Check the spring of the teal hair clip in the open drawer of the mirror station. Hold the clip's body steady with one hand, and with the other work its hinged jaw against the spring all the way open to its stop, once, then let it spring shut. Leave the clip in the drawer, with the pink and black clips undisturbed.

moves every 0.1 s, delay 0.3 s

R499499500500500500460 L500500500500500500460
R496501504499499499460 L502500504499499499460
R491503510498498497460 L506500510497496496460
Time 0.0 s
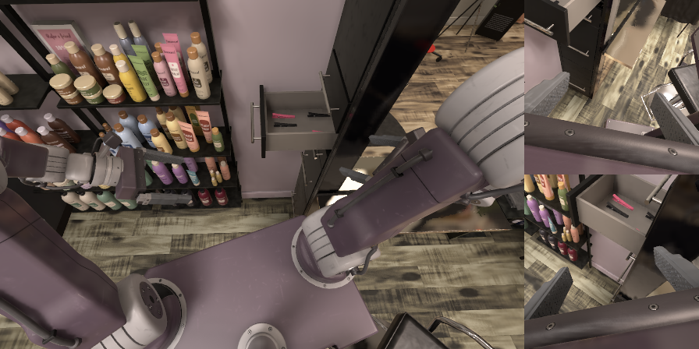C561 R563634341461566564569474568110e553538284 L450637323572565523533497406110e425545274

R483505518496497494500 L512501517495493493460
R474508525495495492460 L517502525494491490464
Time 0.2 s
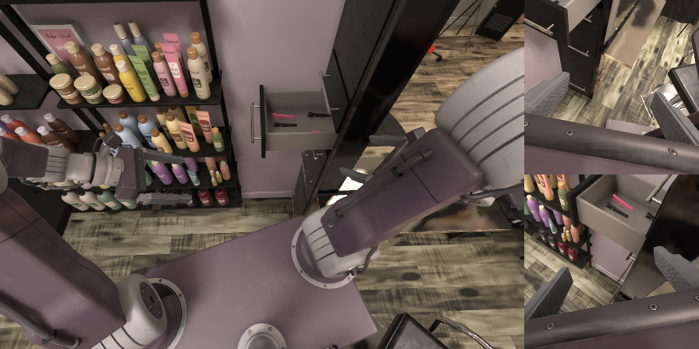C561 R562634342461567564568474568110e553538285 L450637324573565523533497406083e425545275

R468510527493493491460 L519502530493490489500
R465512527492492490485 L520502531492489488500
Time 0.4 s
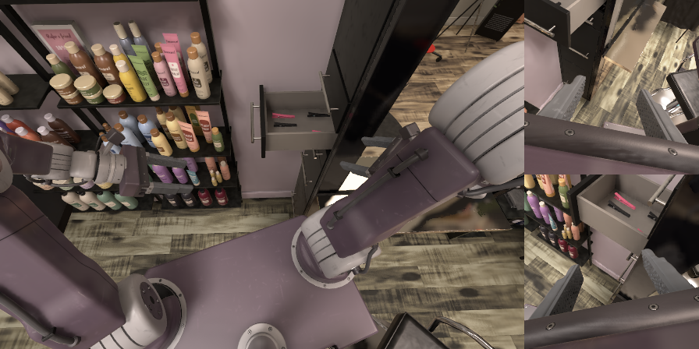C561 R559636345463570561566474571070e550538286 L453638327574562525538492408050e424546277

R465511527492491490500 L520501531491489488500
R466510527492490490500 L521501531491489488500
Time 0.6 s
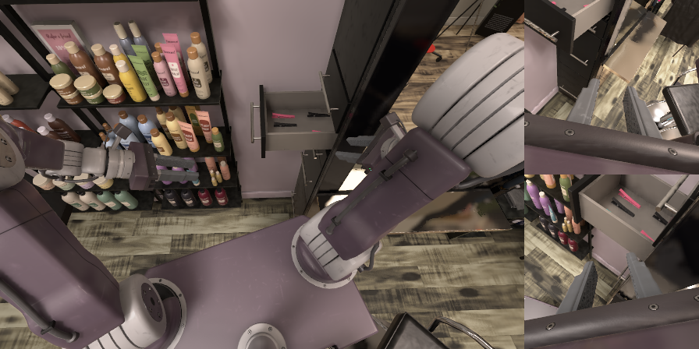C561 R554637350464574557562473574030e548537287 L456638332577559526542486410034e424547280

R469510530493490490500 L521501531492489488500
R471509534495489491500 L521502531492489488500
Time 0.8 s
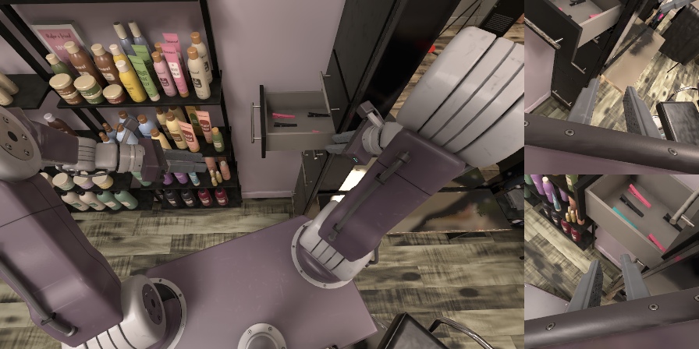C561 R545641357467582548553474581026e544537290 L462639340580553529548473416034e425552286

R473509537496489492500 L520502532492488488500
R475511538497490492500 L520502533491488488500
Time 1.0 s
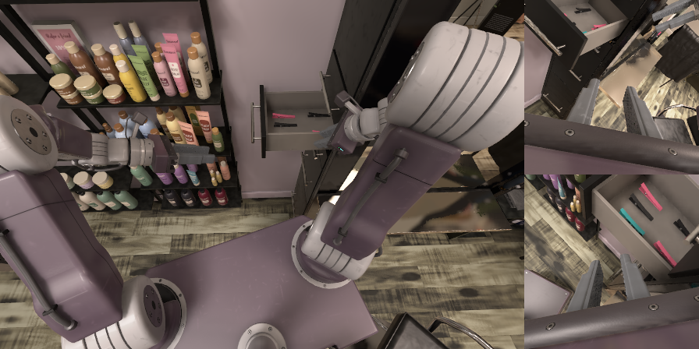C561 R540643361469586542547475585026e543537292 L465639345582549531550466421034e425554288

R477514538498490492500 L519502533491488488500
R478516537497490493500 L519502533492488488500
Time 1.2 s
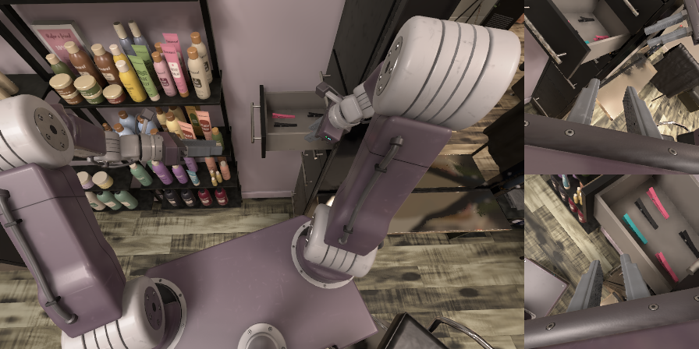C561 R533646371473590534536476590026e540540302 L471640354583543536554455429034e427559295

R481520536496490492500 L518502532492488488500
R484525534496491492500 L518502532492488488500
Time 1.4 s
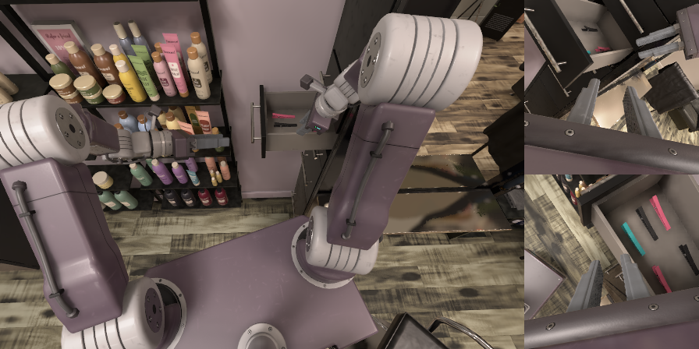C561 R528649379476592530528476593026e538544310 L475641361584538540555445437034e429563299

R487531531495491491500 L518503533492488488500
R490536527493491490500 L518503533491488488500
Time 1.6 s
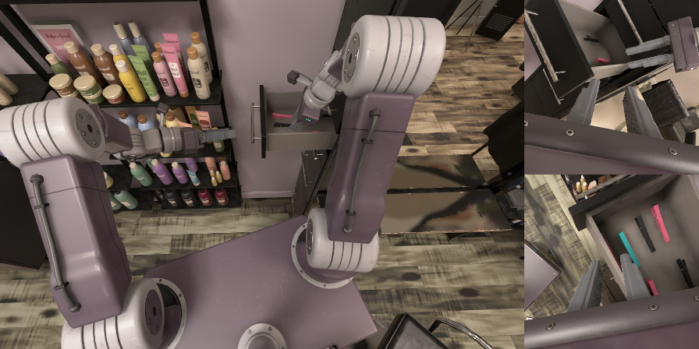C561 R524652385478594527521478595026e537546314 L478641366583534543555439443034e430565300

R493538521492491491500 L517502531492489489500
R497539513492492492500 L516502529492489489500
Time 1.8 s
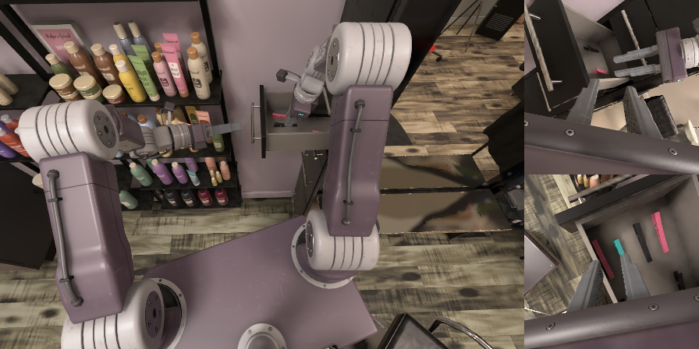C561 R520660393484597520511482598026e533556328 L483642375582529549553429454034e434570305

R499533506493493493500 L513502524493490491500
R500523501495495495500 L510501517495493493500
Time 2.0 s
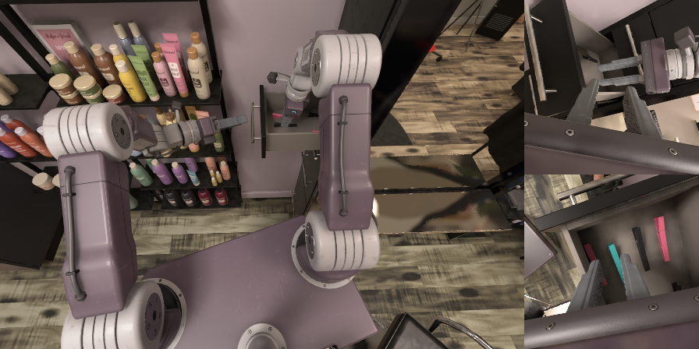C561 R519668398489599513504488599026e530566335 L487643382580526554550422463034e437574308

R499512499497497497500 L505500508498496496500
hold
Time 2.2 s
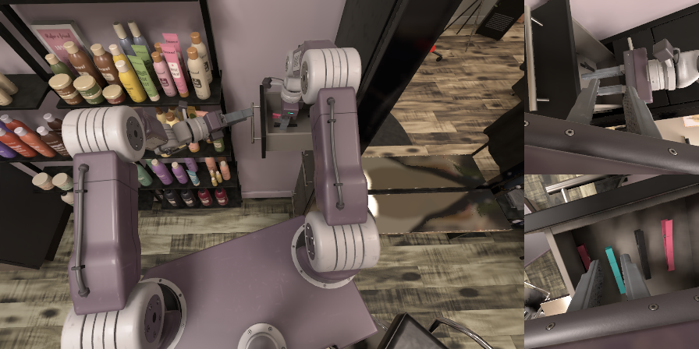C561 R518676399494600506498494600026e528575340 L490644388578523558546416471034e440577309

L499498499
L499498499500499500500
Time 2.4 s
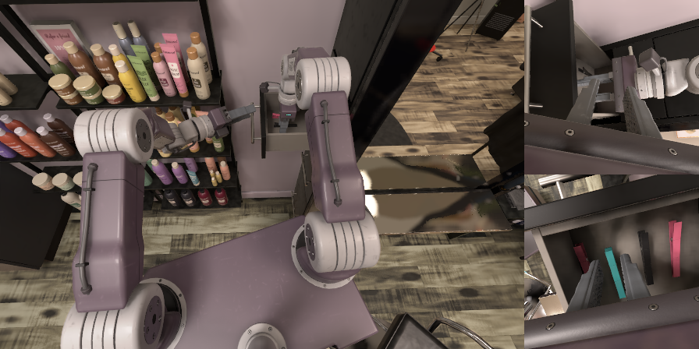C561 R518679400496600503495497600026e526579342 L491644390577522560544414474034e441579310

R500499499 L500499499
hold
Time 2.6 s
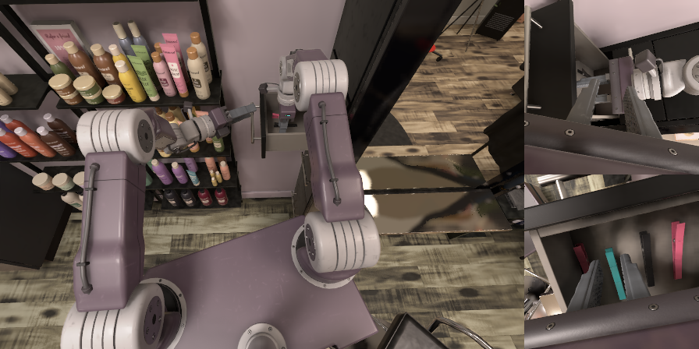C561 R518679400497600503495497600026e526579342 L491644390577522560544414474034e441579310

hold
hold
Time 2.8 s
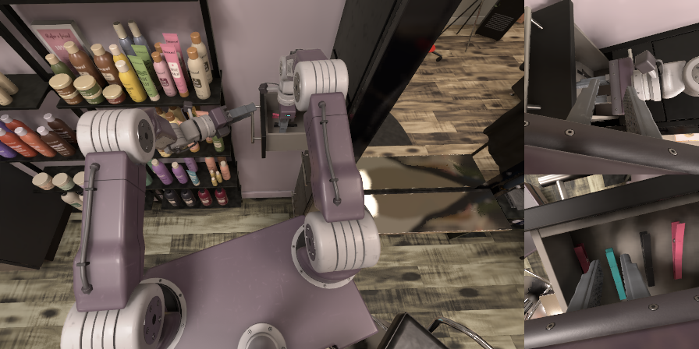C561 R518679400497600503495497600026e527579342 L491644391577522560545414475034e441578310

hold
R499498497 L498498497
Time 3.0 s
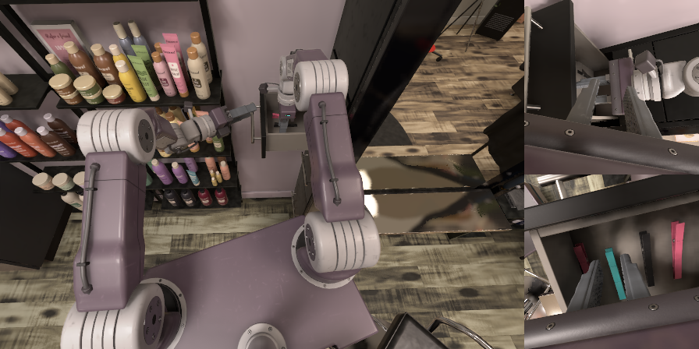C561 R518679400497600503495497600026e526579342 L491644391577522561545414475034e441579310

hold
hold
hold
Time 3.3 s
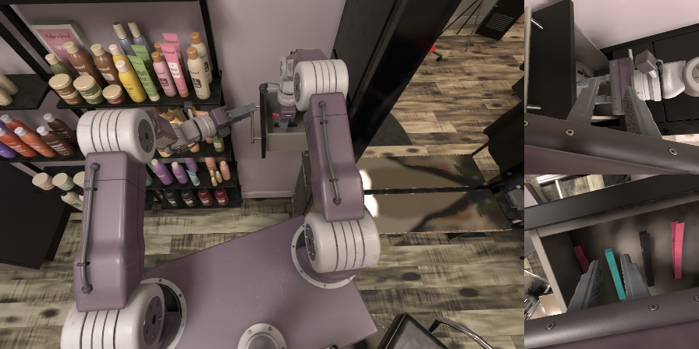C561 R518679400497600503495497600026e527579342 L491644390577522561545414475034e441578310

R507506499500498500497
R514514499500497500500
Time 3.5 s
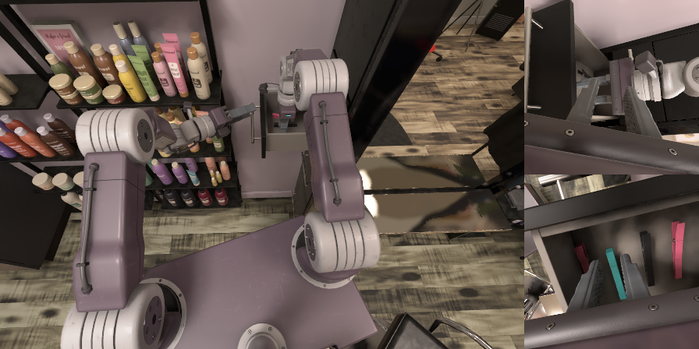C561 R518679400497600503495497600026e527579342 L491644390577522561545414475034e441578310

R513520499500498500500 L500499498
R508522499501498500500
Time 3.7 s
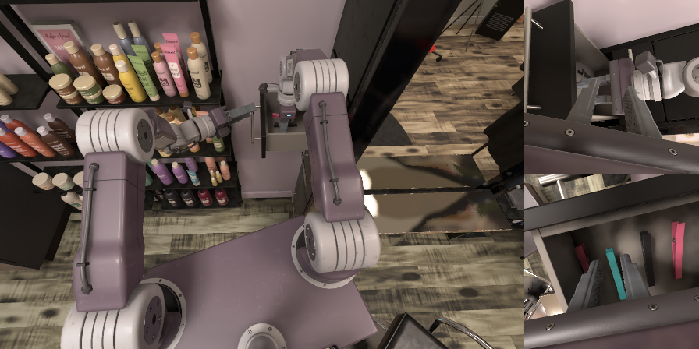C561 R519680400497600503494497600026e527579343 L491644390577522561545414475034e441578310

R504519499501499500497
R500513499
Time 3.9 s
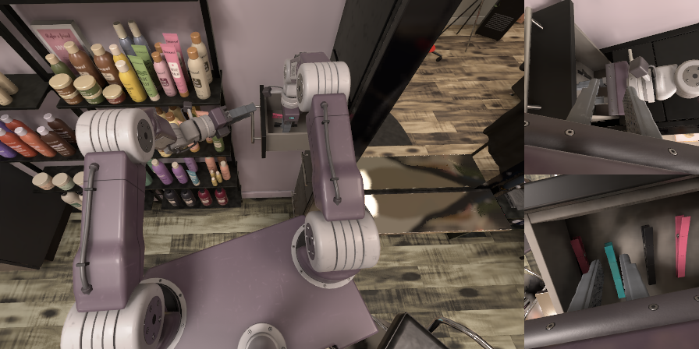C561 R522683400496600503493497600023e528581343 L491644390577522561545414475034e441578310

R499505499500500500497
hold
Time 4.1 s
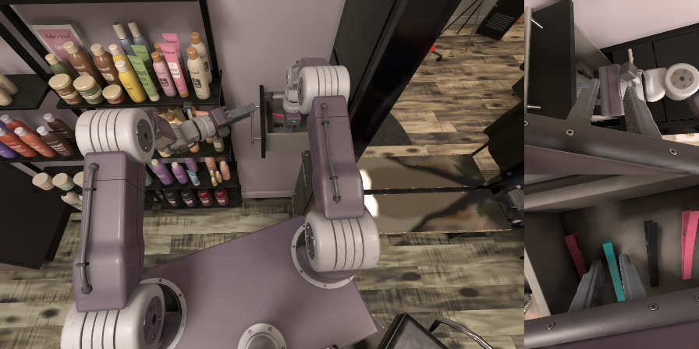C561 R523688400496600503491497600020e529584344 L491644390577522561545414475034e441578310

hold
R499499498500500500497
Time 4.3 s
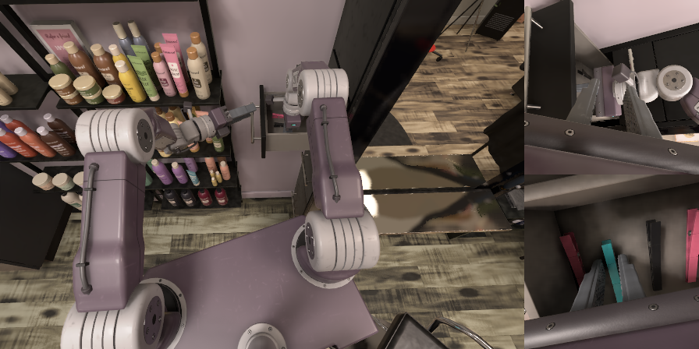C561 R523691400496600503491497600017e529586345 L491644390577522561545414475034e441578310

hold
R499499498500500500497
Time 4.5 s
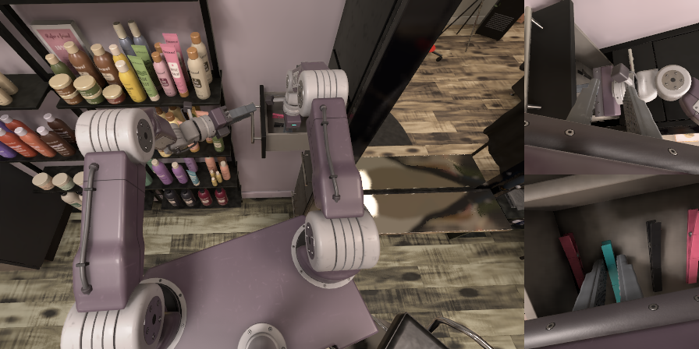C561 R523691400496600503491497600017e530586345 L491644390577522561545414475034e441578310

hold
hold
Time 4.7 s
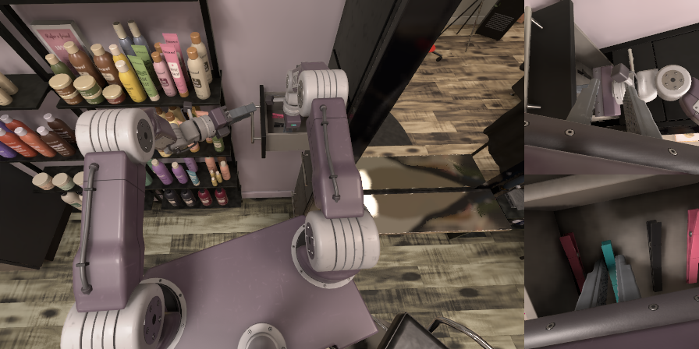C561 R523691400496600503491497600014e529586345 L491644390577522560545414475034e441578310

hold
R500491499501500500500
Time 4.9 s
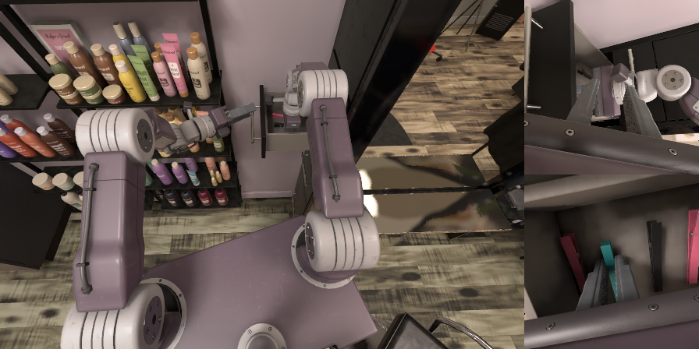C561 R523691400496600503491497600012e529586345 L491644390577522560545414475034e441578310

R499481499502500500497
R498470499504500501500 L500499499500500499500
R497463499504500502500 L501500500500499499500
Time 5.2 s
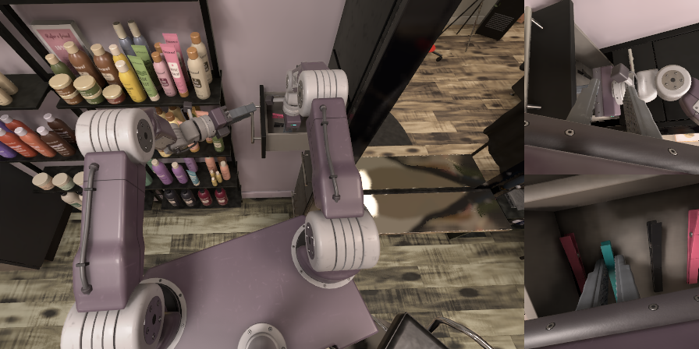C561 R523690400496600503491497600012e529585345 L491644390577522560545414475034e441578310

R493458498504500506500 L502500501499499499500
R488457497505500511500 L503500502499498498500
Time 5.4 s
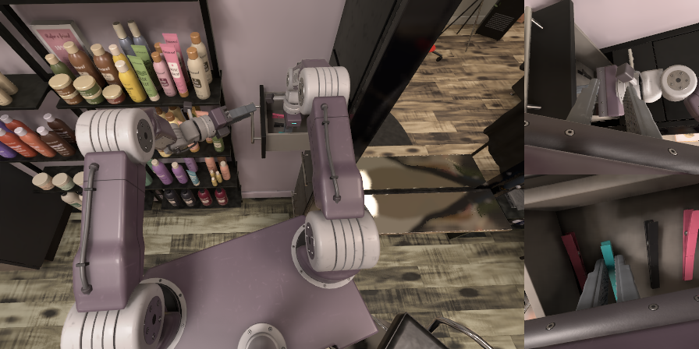C561 R523687400496600504491496600012e529583344 L491644390577522560545414475034e441578310

R484464497504501514500 L503501503499498498500
R483472497502501516500 L504502503498498498500
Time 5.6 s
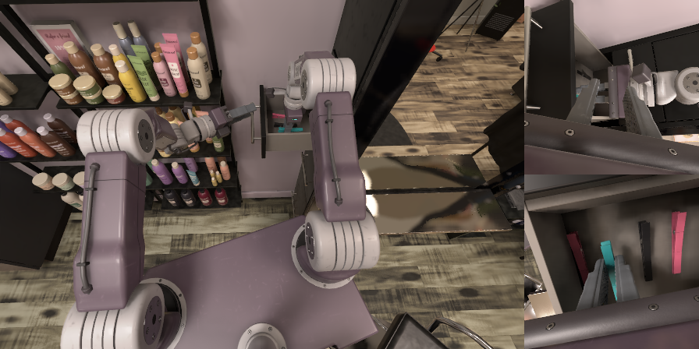C561 R522677400493599508491491599012e530573340 L491644391576521561544414475034e442579310

R482477497502500517500 L504501504498498497500
R482479497502500517500 L503501504499498497500
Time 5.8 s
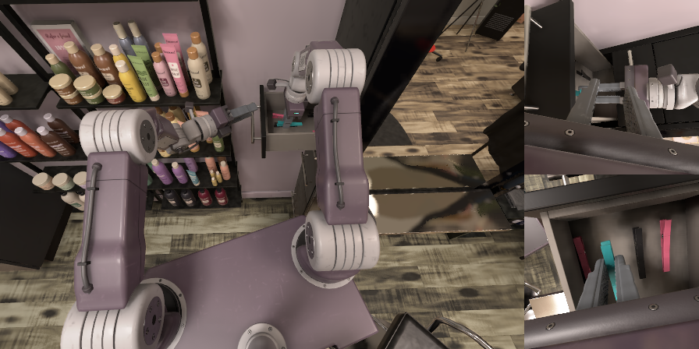C561 R519669400485598512493487599012e532567336 L492644392576521562543413477034e442580311

R482480497502500516500 L503501503499498498500
R483481497502500515500 L502500501499498499500
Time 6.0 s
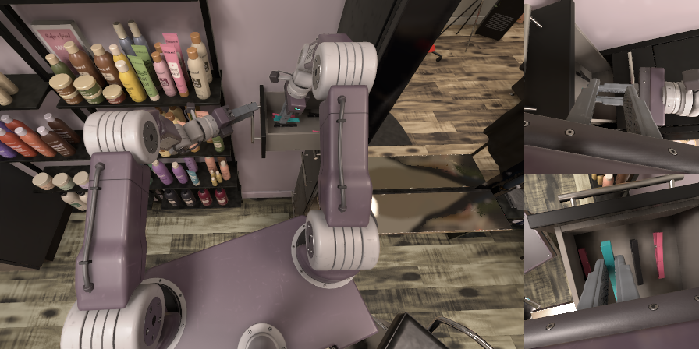C561 R516663400473595513495485599012e534565335 L493645393575521562542412479034e443581311

R487484497502500512500 L501500500499499499500
R492489497501500508500 L501500500
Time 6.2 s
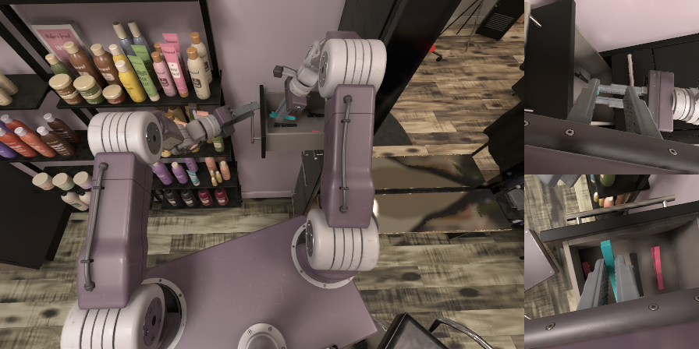C561 R513660399465592515496483598012e535564334 L494645394575520563540411479034e443581311

R496494498501500504500 L500499500500499499500
hold
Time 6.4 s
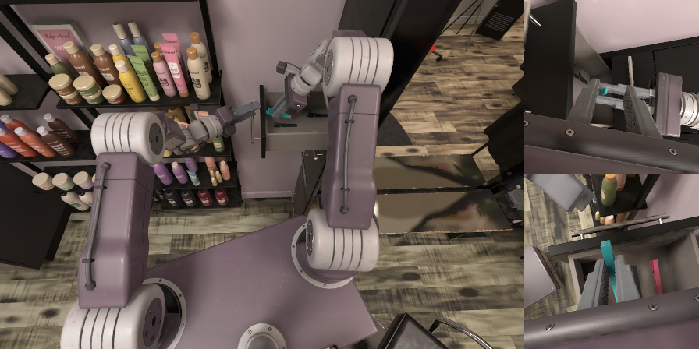C561 R509656399455588516498481598012e537563333 L494646394574520564540410481034e444582311

R499499498 L499499498500500500500
R499499498
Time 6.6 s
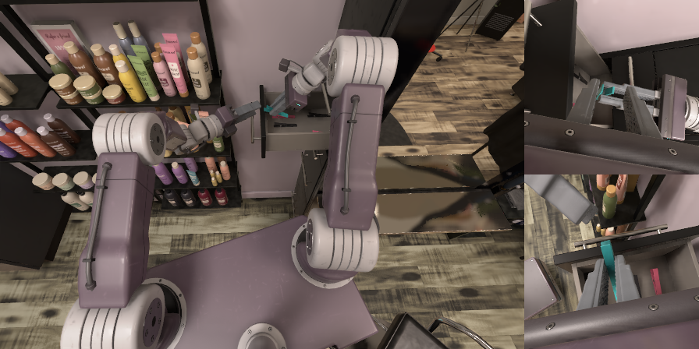C561 R507654399449585517500480598012e538562333 L495646395575520564539410481034e444582312

hold
L500499499
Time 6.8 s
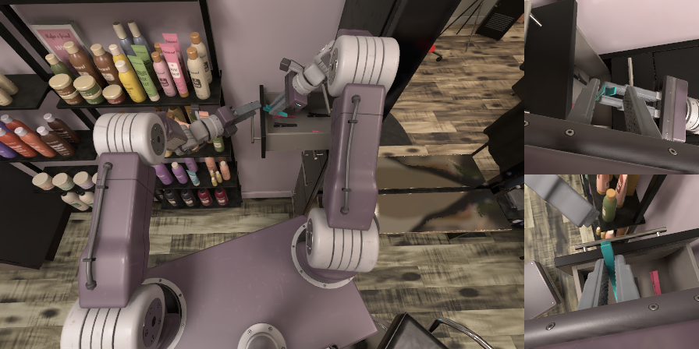C561 R507654399448584517500480598012e538562332 L495646395574519564539410482034e444582312

L505500503499499500500
L509502507498499500500
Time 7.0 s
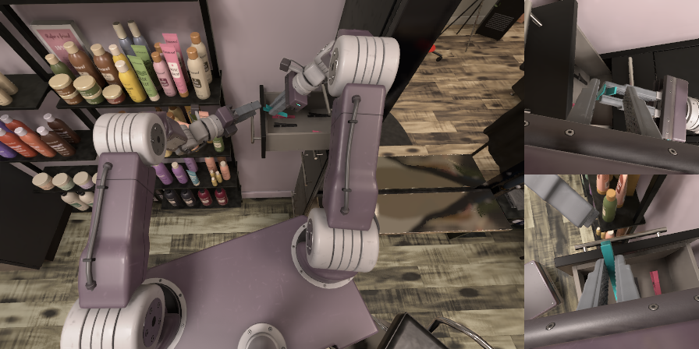C561 R507654399448584517500480598012e538562332 L495646395574519564539410482034e444582312

L512503509498499500500
L513503510
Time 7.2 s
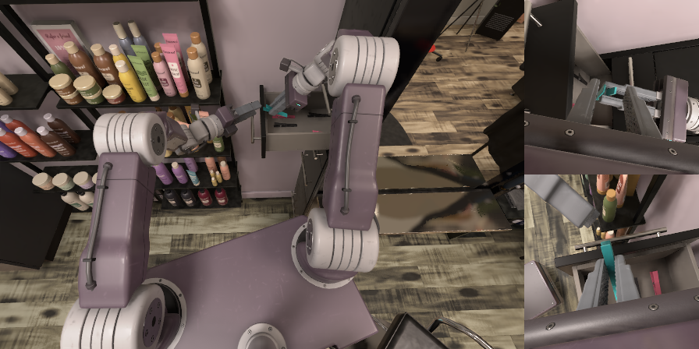C561 R507654399448584517500480598012e538562333 L496646396574520564539410483034e445582312

L511502508499499500500
L507502505500499500488
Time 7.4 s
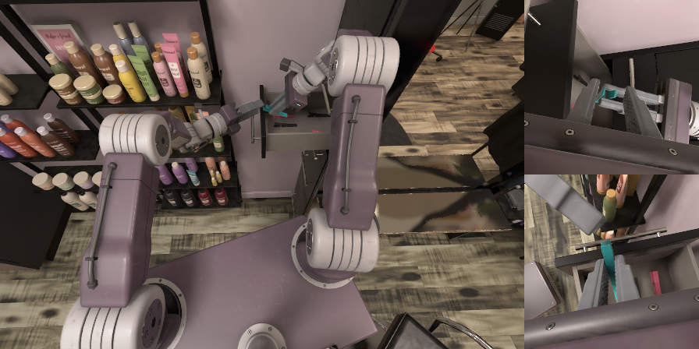C561 R507654399448584517500480598012e538562333 L497647397574521564539410484034e446583312

L502502502
L499501500500500500479
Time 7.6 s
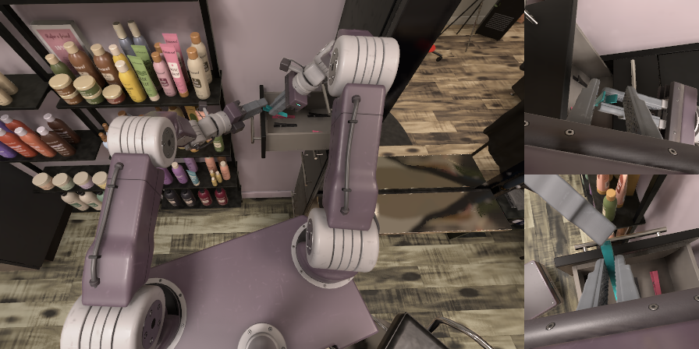C561 R507654399448584517500480598012e538562332 L501648400573521565539409485034e449586313

L497501499
L498501498500500500493
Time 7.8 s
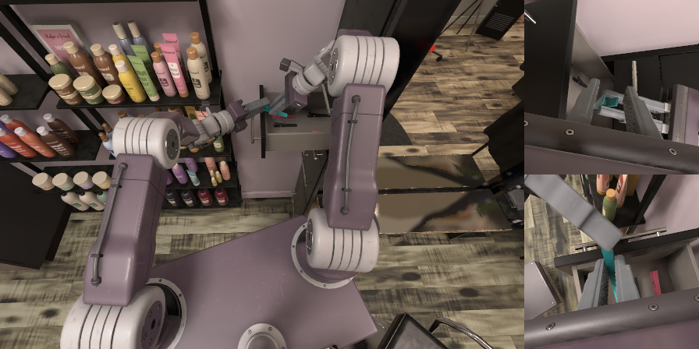C561 R507654399448584517500480598012e538562332 L502648401573521565540409485034e449586313

L498502499
L499501499
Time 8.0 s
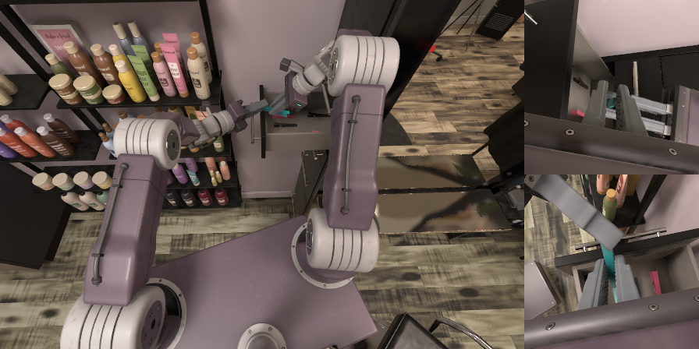C561 R507654399448584517500480598012e538562332 L501649401573522565540409485014e449587313

L498501498
L498500498
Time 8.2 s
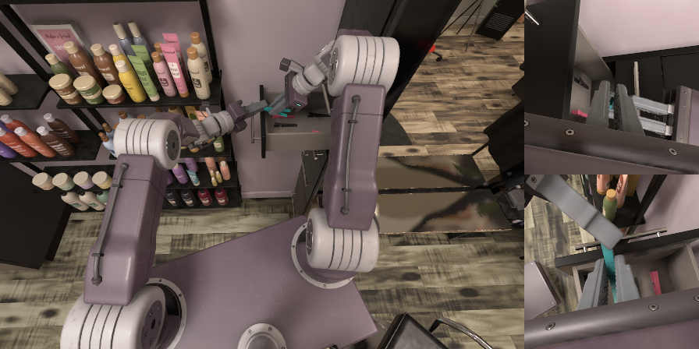C561 R507654399448584517500480598012e538562332 L501649401573522565540409485009e449588314

hold
hold
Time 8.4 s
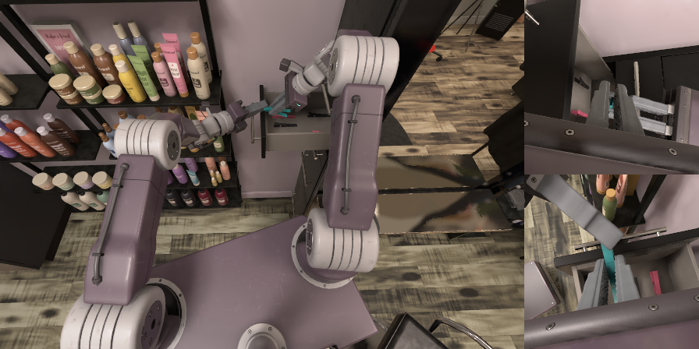C561 R507654399448584517500480598012e538562332 L501650401573521565540409485009e449588314

L499500498500500500535
hold
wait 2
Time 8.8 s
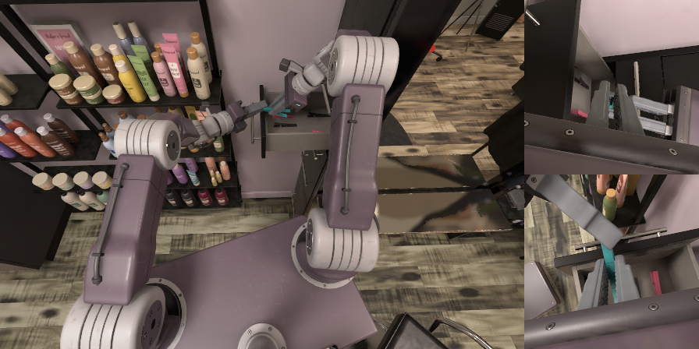C561 R507654399449584517500480598012e538562333 L501649401573521565539409485009e449588314

L495497495
L487495488
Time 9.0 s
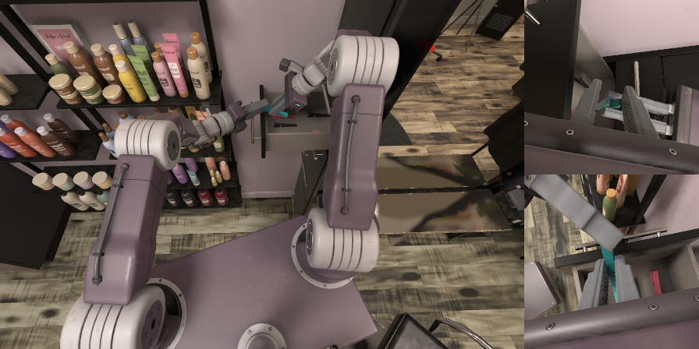C561 R507654399448584517500480598012e538562332 L501650401573521565539409485044e449588314

R501502498500500498500 L481491481502501501500
R505506499499500494500 L477487475505504504500
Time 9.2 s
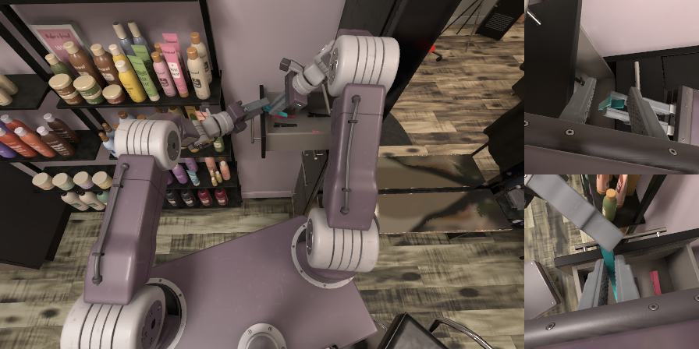C561 R507654399448584517500480598012e538562332 L501650401573522565540409485044e448588313

R509512499498499490500 L480487476506506505500
R514518500498500486500 L487489483505506504500
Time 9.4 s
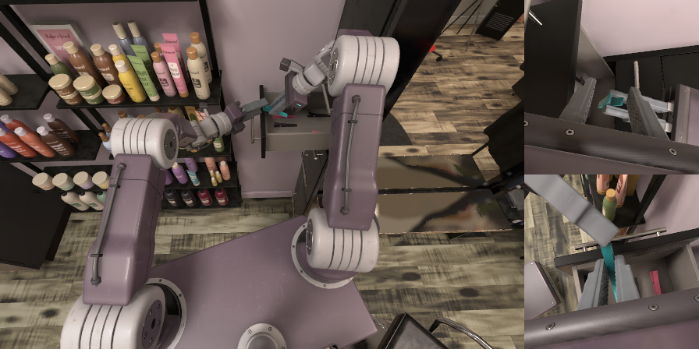C561 R507654399448584517500480598012e538562332 L499649399573522565540409485044e447586313

R518522501498500483500 L494493490503505503500
R520522502498500481500
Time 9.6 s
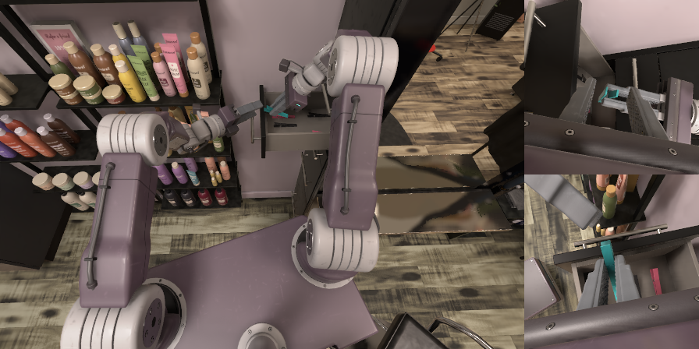C561 R509656399453587516499481598012e537563333 L493646393574522563543412480044e442580311

R519526502497500481500 L500498498
R519531501497500481500 L500498498501500500500
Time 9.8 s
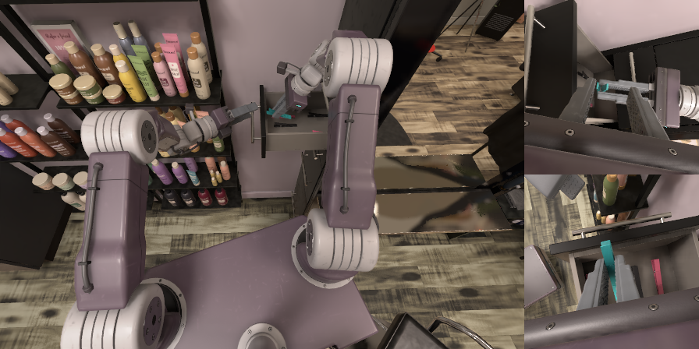C561 R511659399460590515497482598012e537564334 L491644391576521562544413477044e442579311

R516537500496500484500
R510542499496500489500
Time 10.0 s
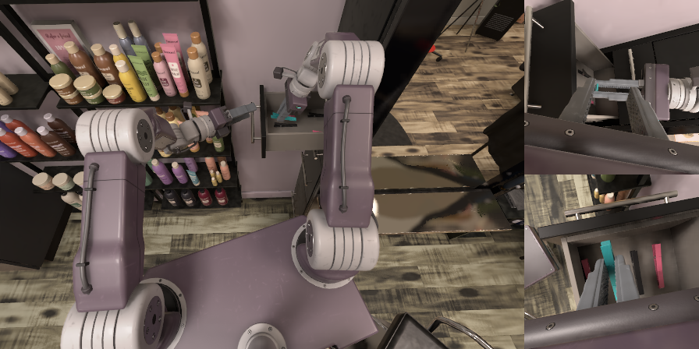C561 R516664400472595513495485599012e534566336 L491644390577522560544414475044e441578310

R505539498496500494500 L500499499
R502529497497500497500
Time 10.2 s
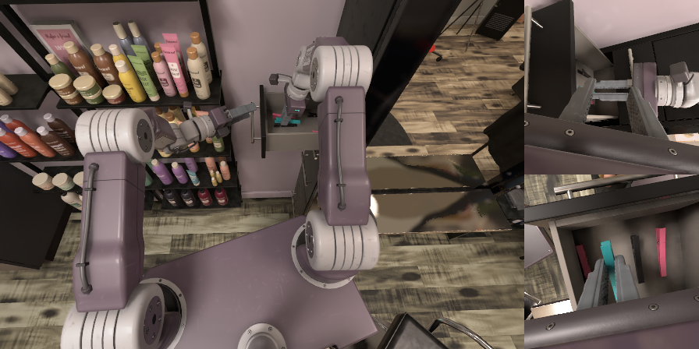C561 R521673401488599510492489599012e531573340 L491644390577522561545414475044e441578310

R500519497498500499500
R500513498
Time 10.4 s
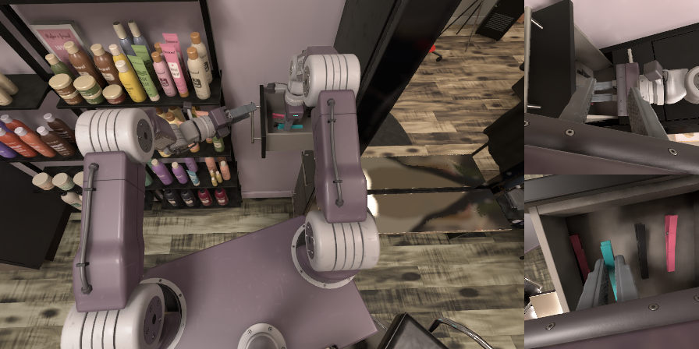C561 R523682401495600506492493599012e530580343 L491644390577522561545414474044e441578310

R499508498
R499503498500500500500
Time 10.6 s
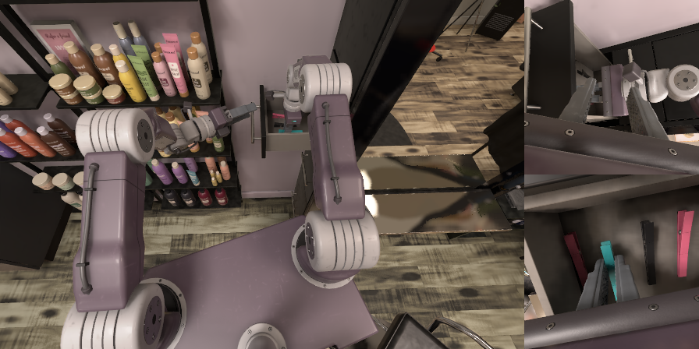C561 R523688400496600504492496600012e529584344 L491644390577522561545414474044e441578310

hold
hold
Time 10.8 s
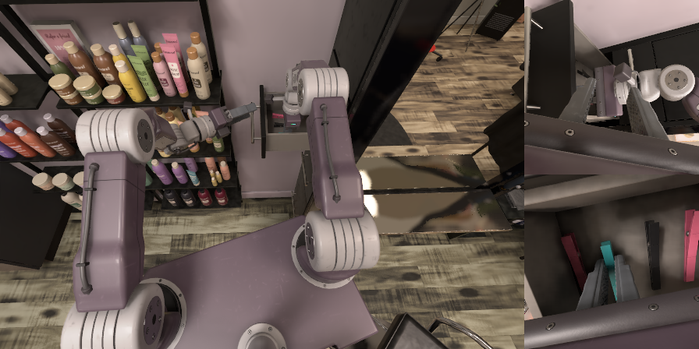C561 R523690400496600503492496600012e529586345 L491644390577522561545414474044e441578310

R499500499500500500510
hold
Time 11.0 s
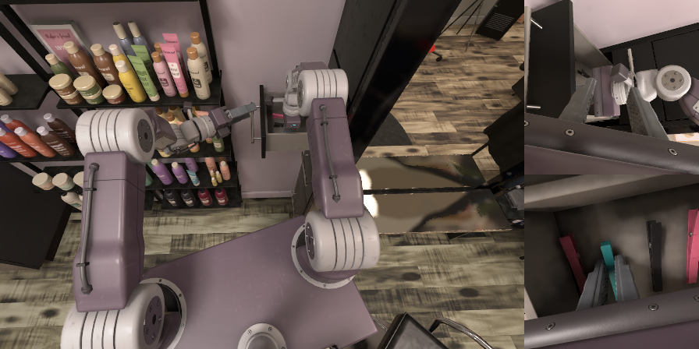C561 R523691400496600503492496600012e529586345 L491644390577522561545414474044e441578310

hold
R500499498
R500497498
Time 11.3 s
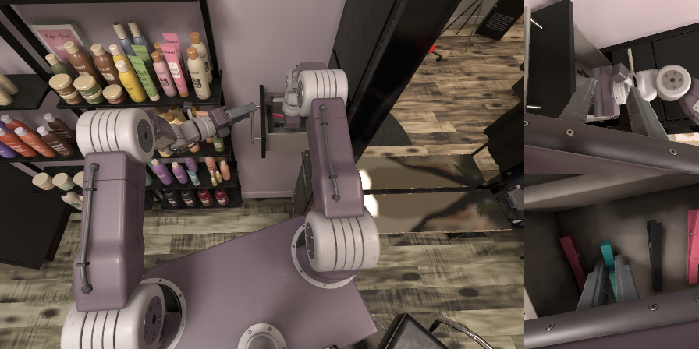C561 R523691400496600503492497600012e529587345 L491644390577522561544414474044e441578310

R500489499501500500500 L499499498
R499479499503500500500
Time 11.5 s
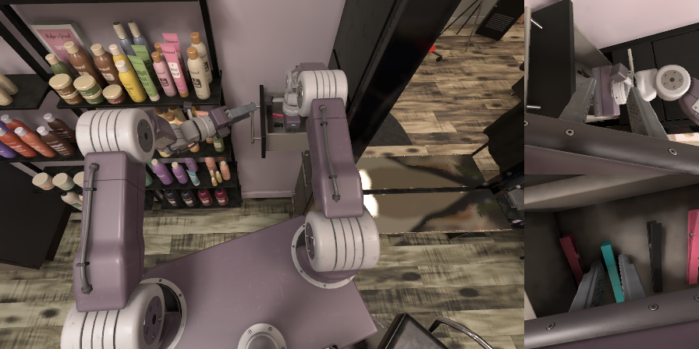C561 R523691400496600503492497600022e529587345 L491644390577522561545414474044e441578310

R499467499504500500500
R499457498506500500522
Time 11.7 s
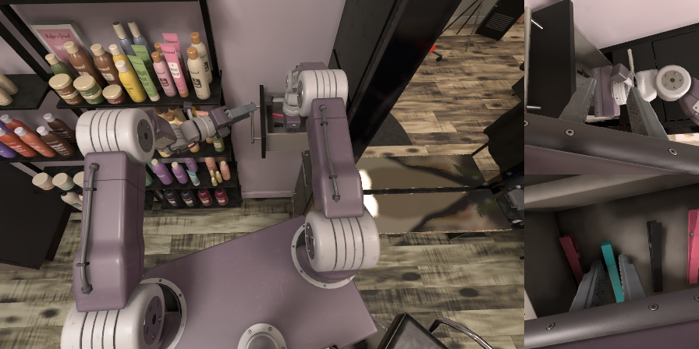C561 R523690400496600503492497600022e529585344 L491644390577522561544414474044e441578310

R500453496508500501500
R500454495510500501500
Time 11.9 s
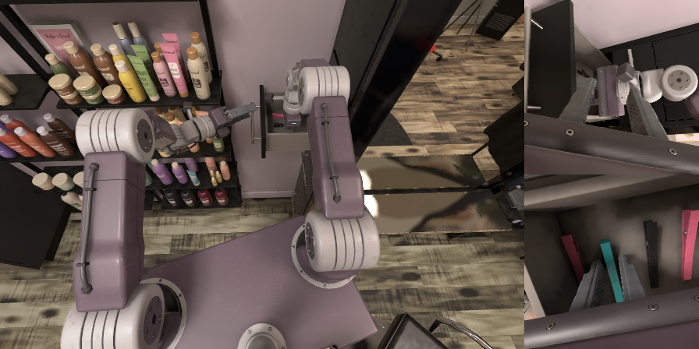C561 R523687400496600505492495600022e529582343 L491644390577522561544414474044e441578310

R500464495509500500500
R499475496506500500500
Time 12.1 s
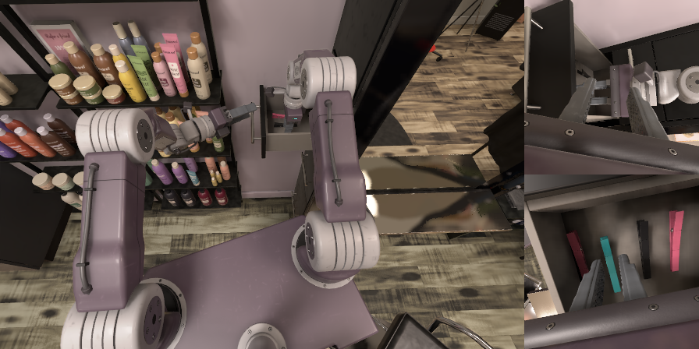C561 R523676400496599511492489599043e530570338 L491644390577522560544414474044e441578310

R499487498503500500500
hold
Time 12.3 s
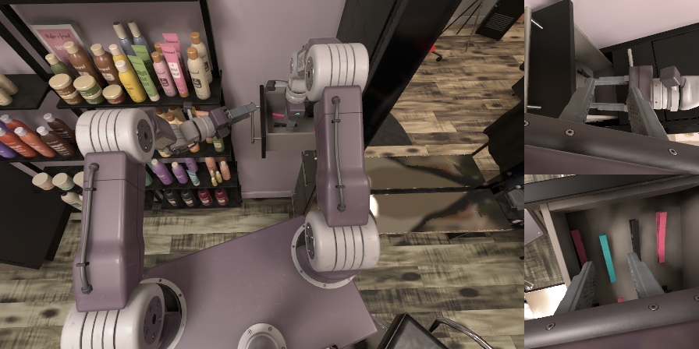C561 R523666400495598519492481598044e530562333 L491644390577522560544414474044e441578310

hold
hold
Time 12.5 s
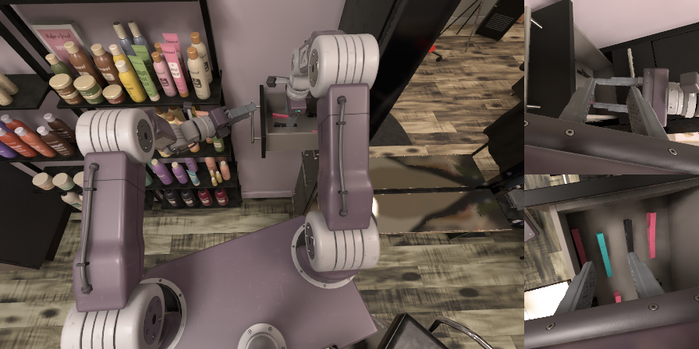C561 R523662399495597523492477597044e530560331 L491644390577522560544414474044e441578311

hold
hold
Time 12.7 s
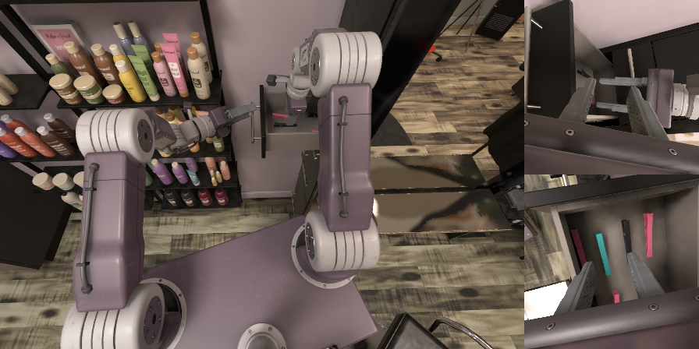C561 R523662399495597523492477597044e530560331 L491644390577522561544414474044e441578310

hold
hold
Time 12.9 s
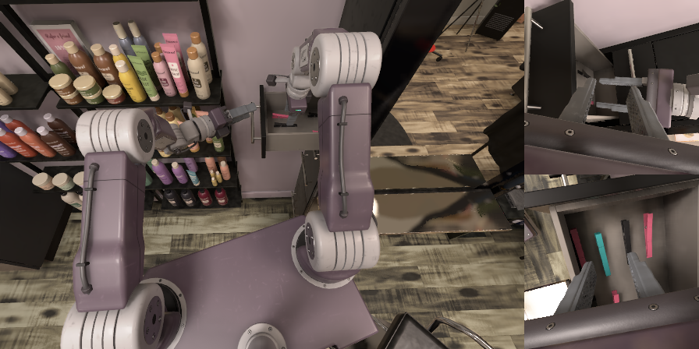C561 R523662399495597523492477597044e530560330 L491644390577522561545414474044e441578310

hold
hold
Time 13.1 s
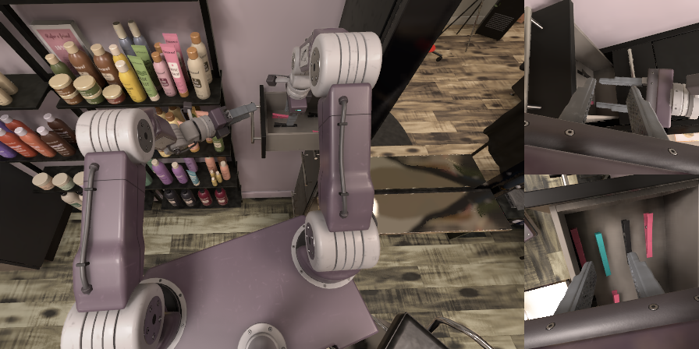C561 R523662399495597523492477597044e530560330 L491644390577522561545414474044e441578310

hold
hold
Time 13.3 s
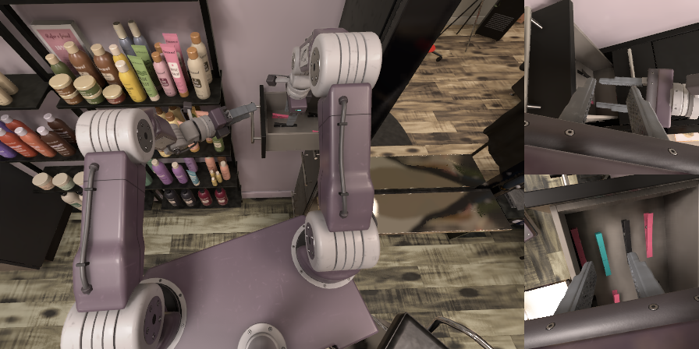C561 R523662399495597523492477597044e530560331 L491644390577522561544414474044e441578310

hold
hold
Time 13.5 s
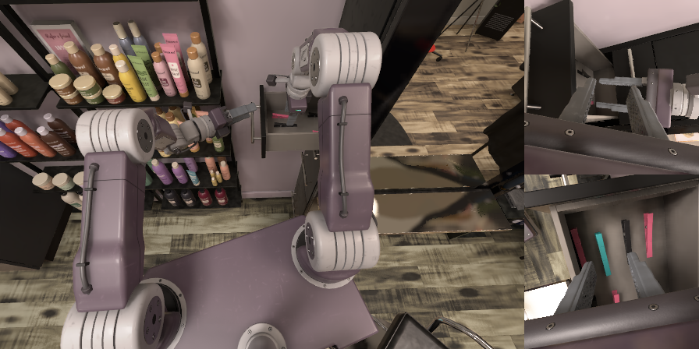C561 R523662399495597522492477597044e530560330 L491644390577522561544414474044e441578310

hold
hold
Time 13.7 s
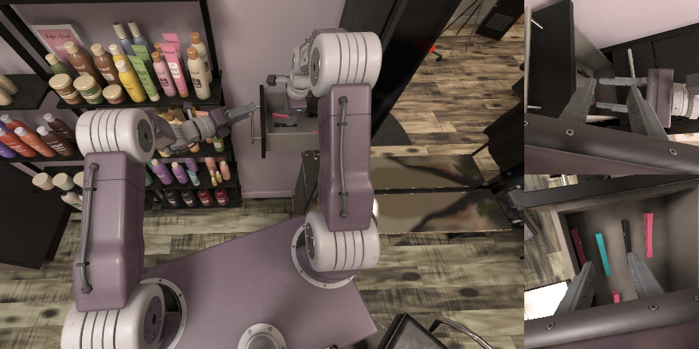C561 R523662399495597522492477597044e530560330 L491644390577522561544414474044e441578310

hold
hold
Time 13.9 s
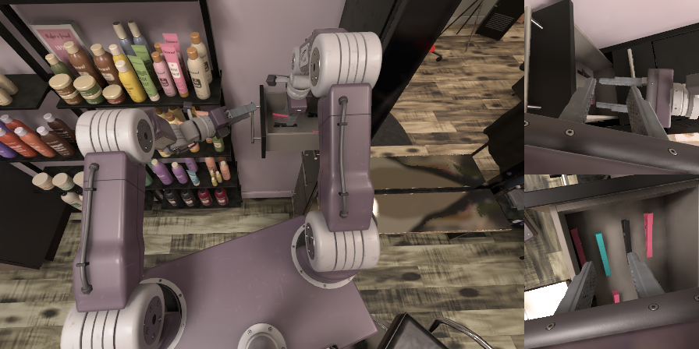C561 R523662399495597523492477597044e530560330 L491644390577522561544414474044e441578310

done
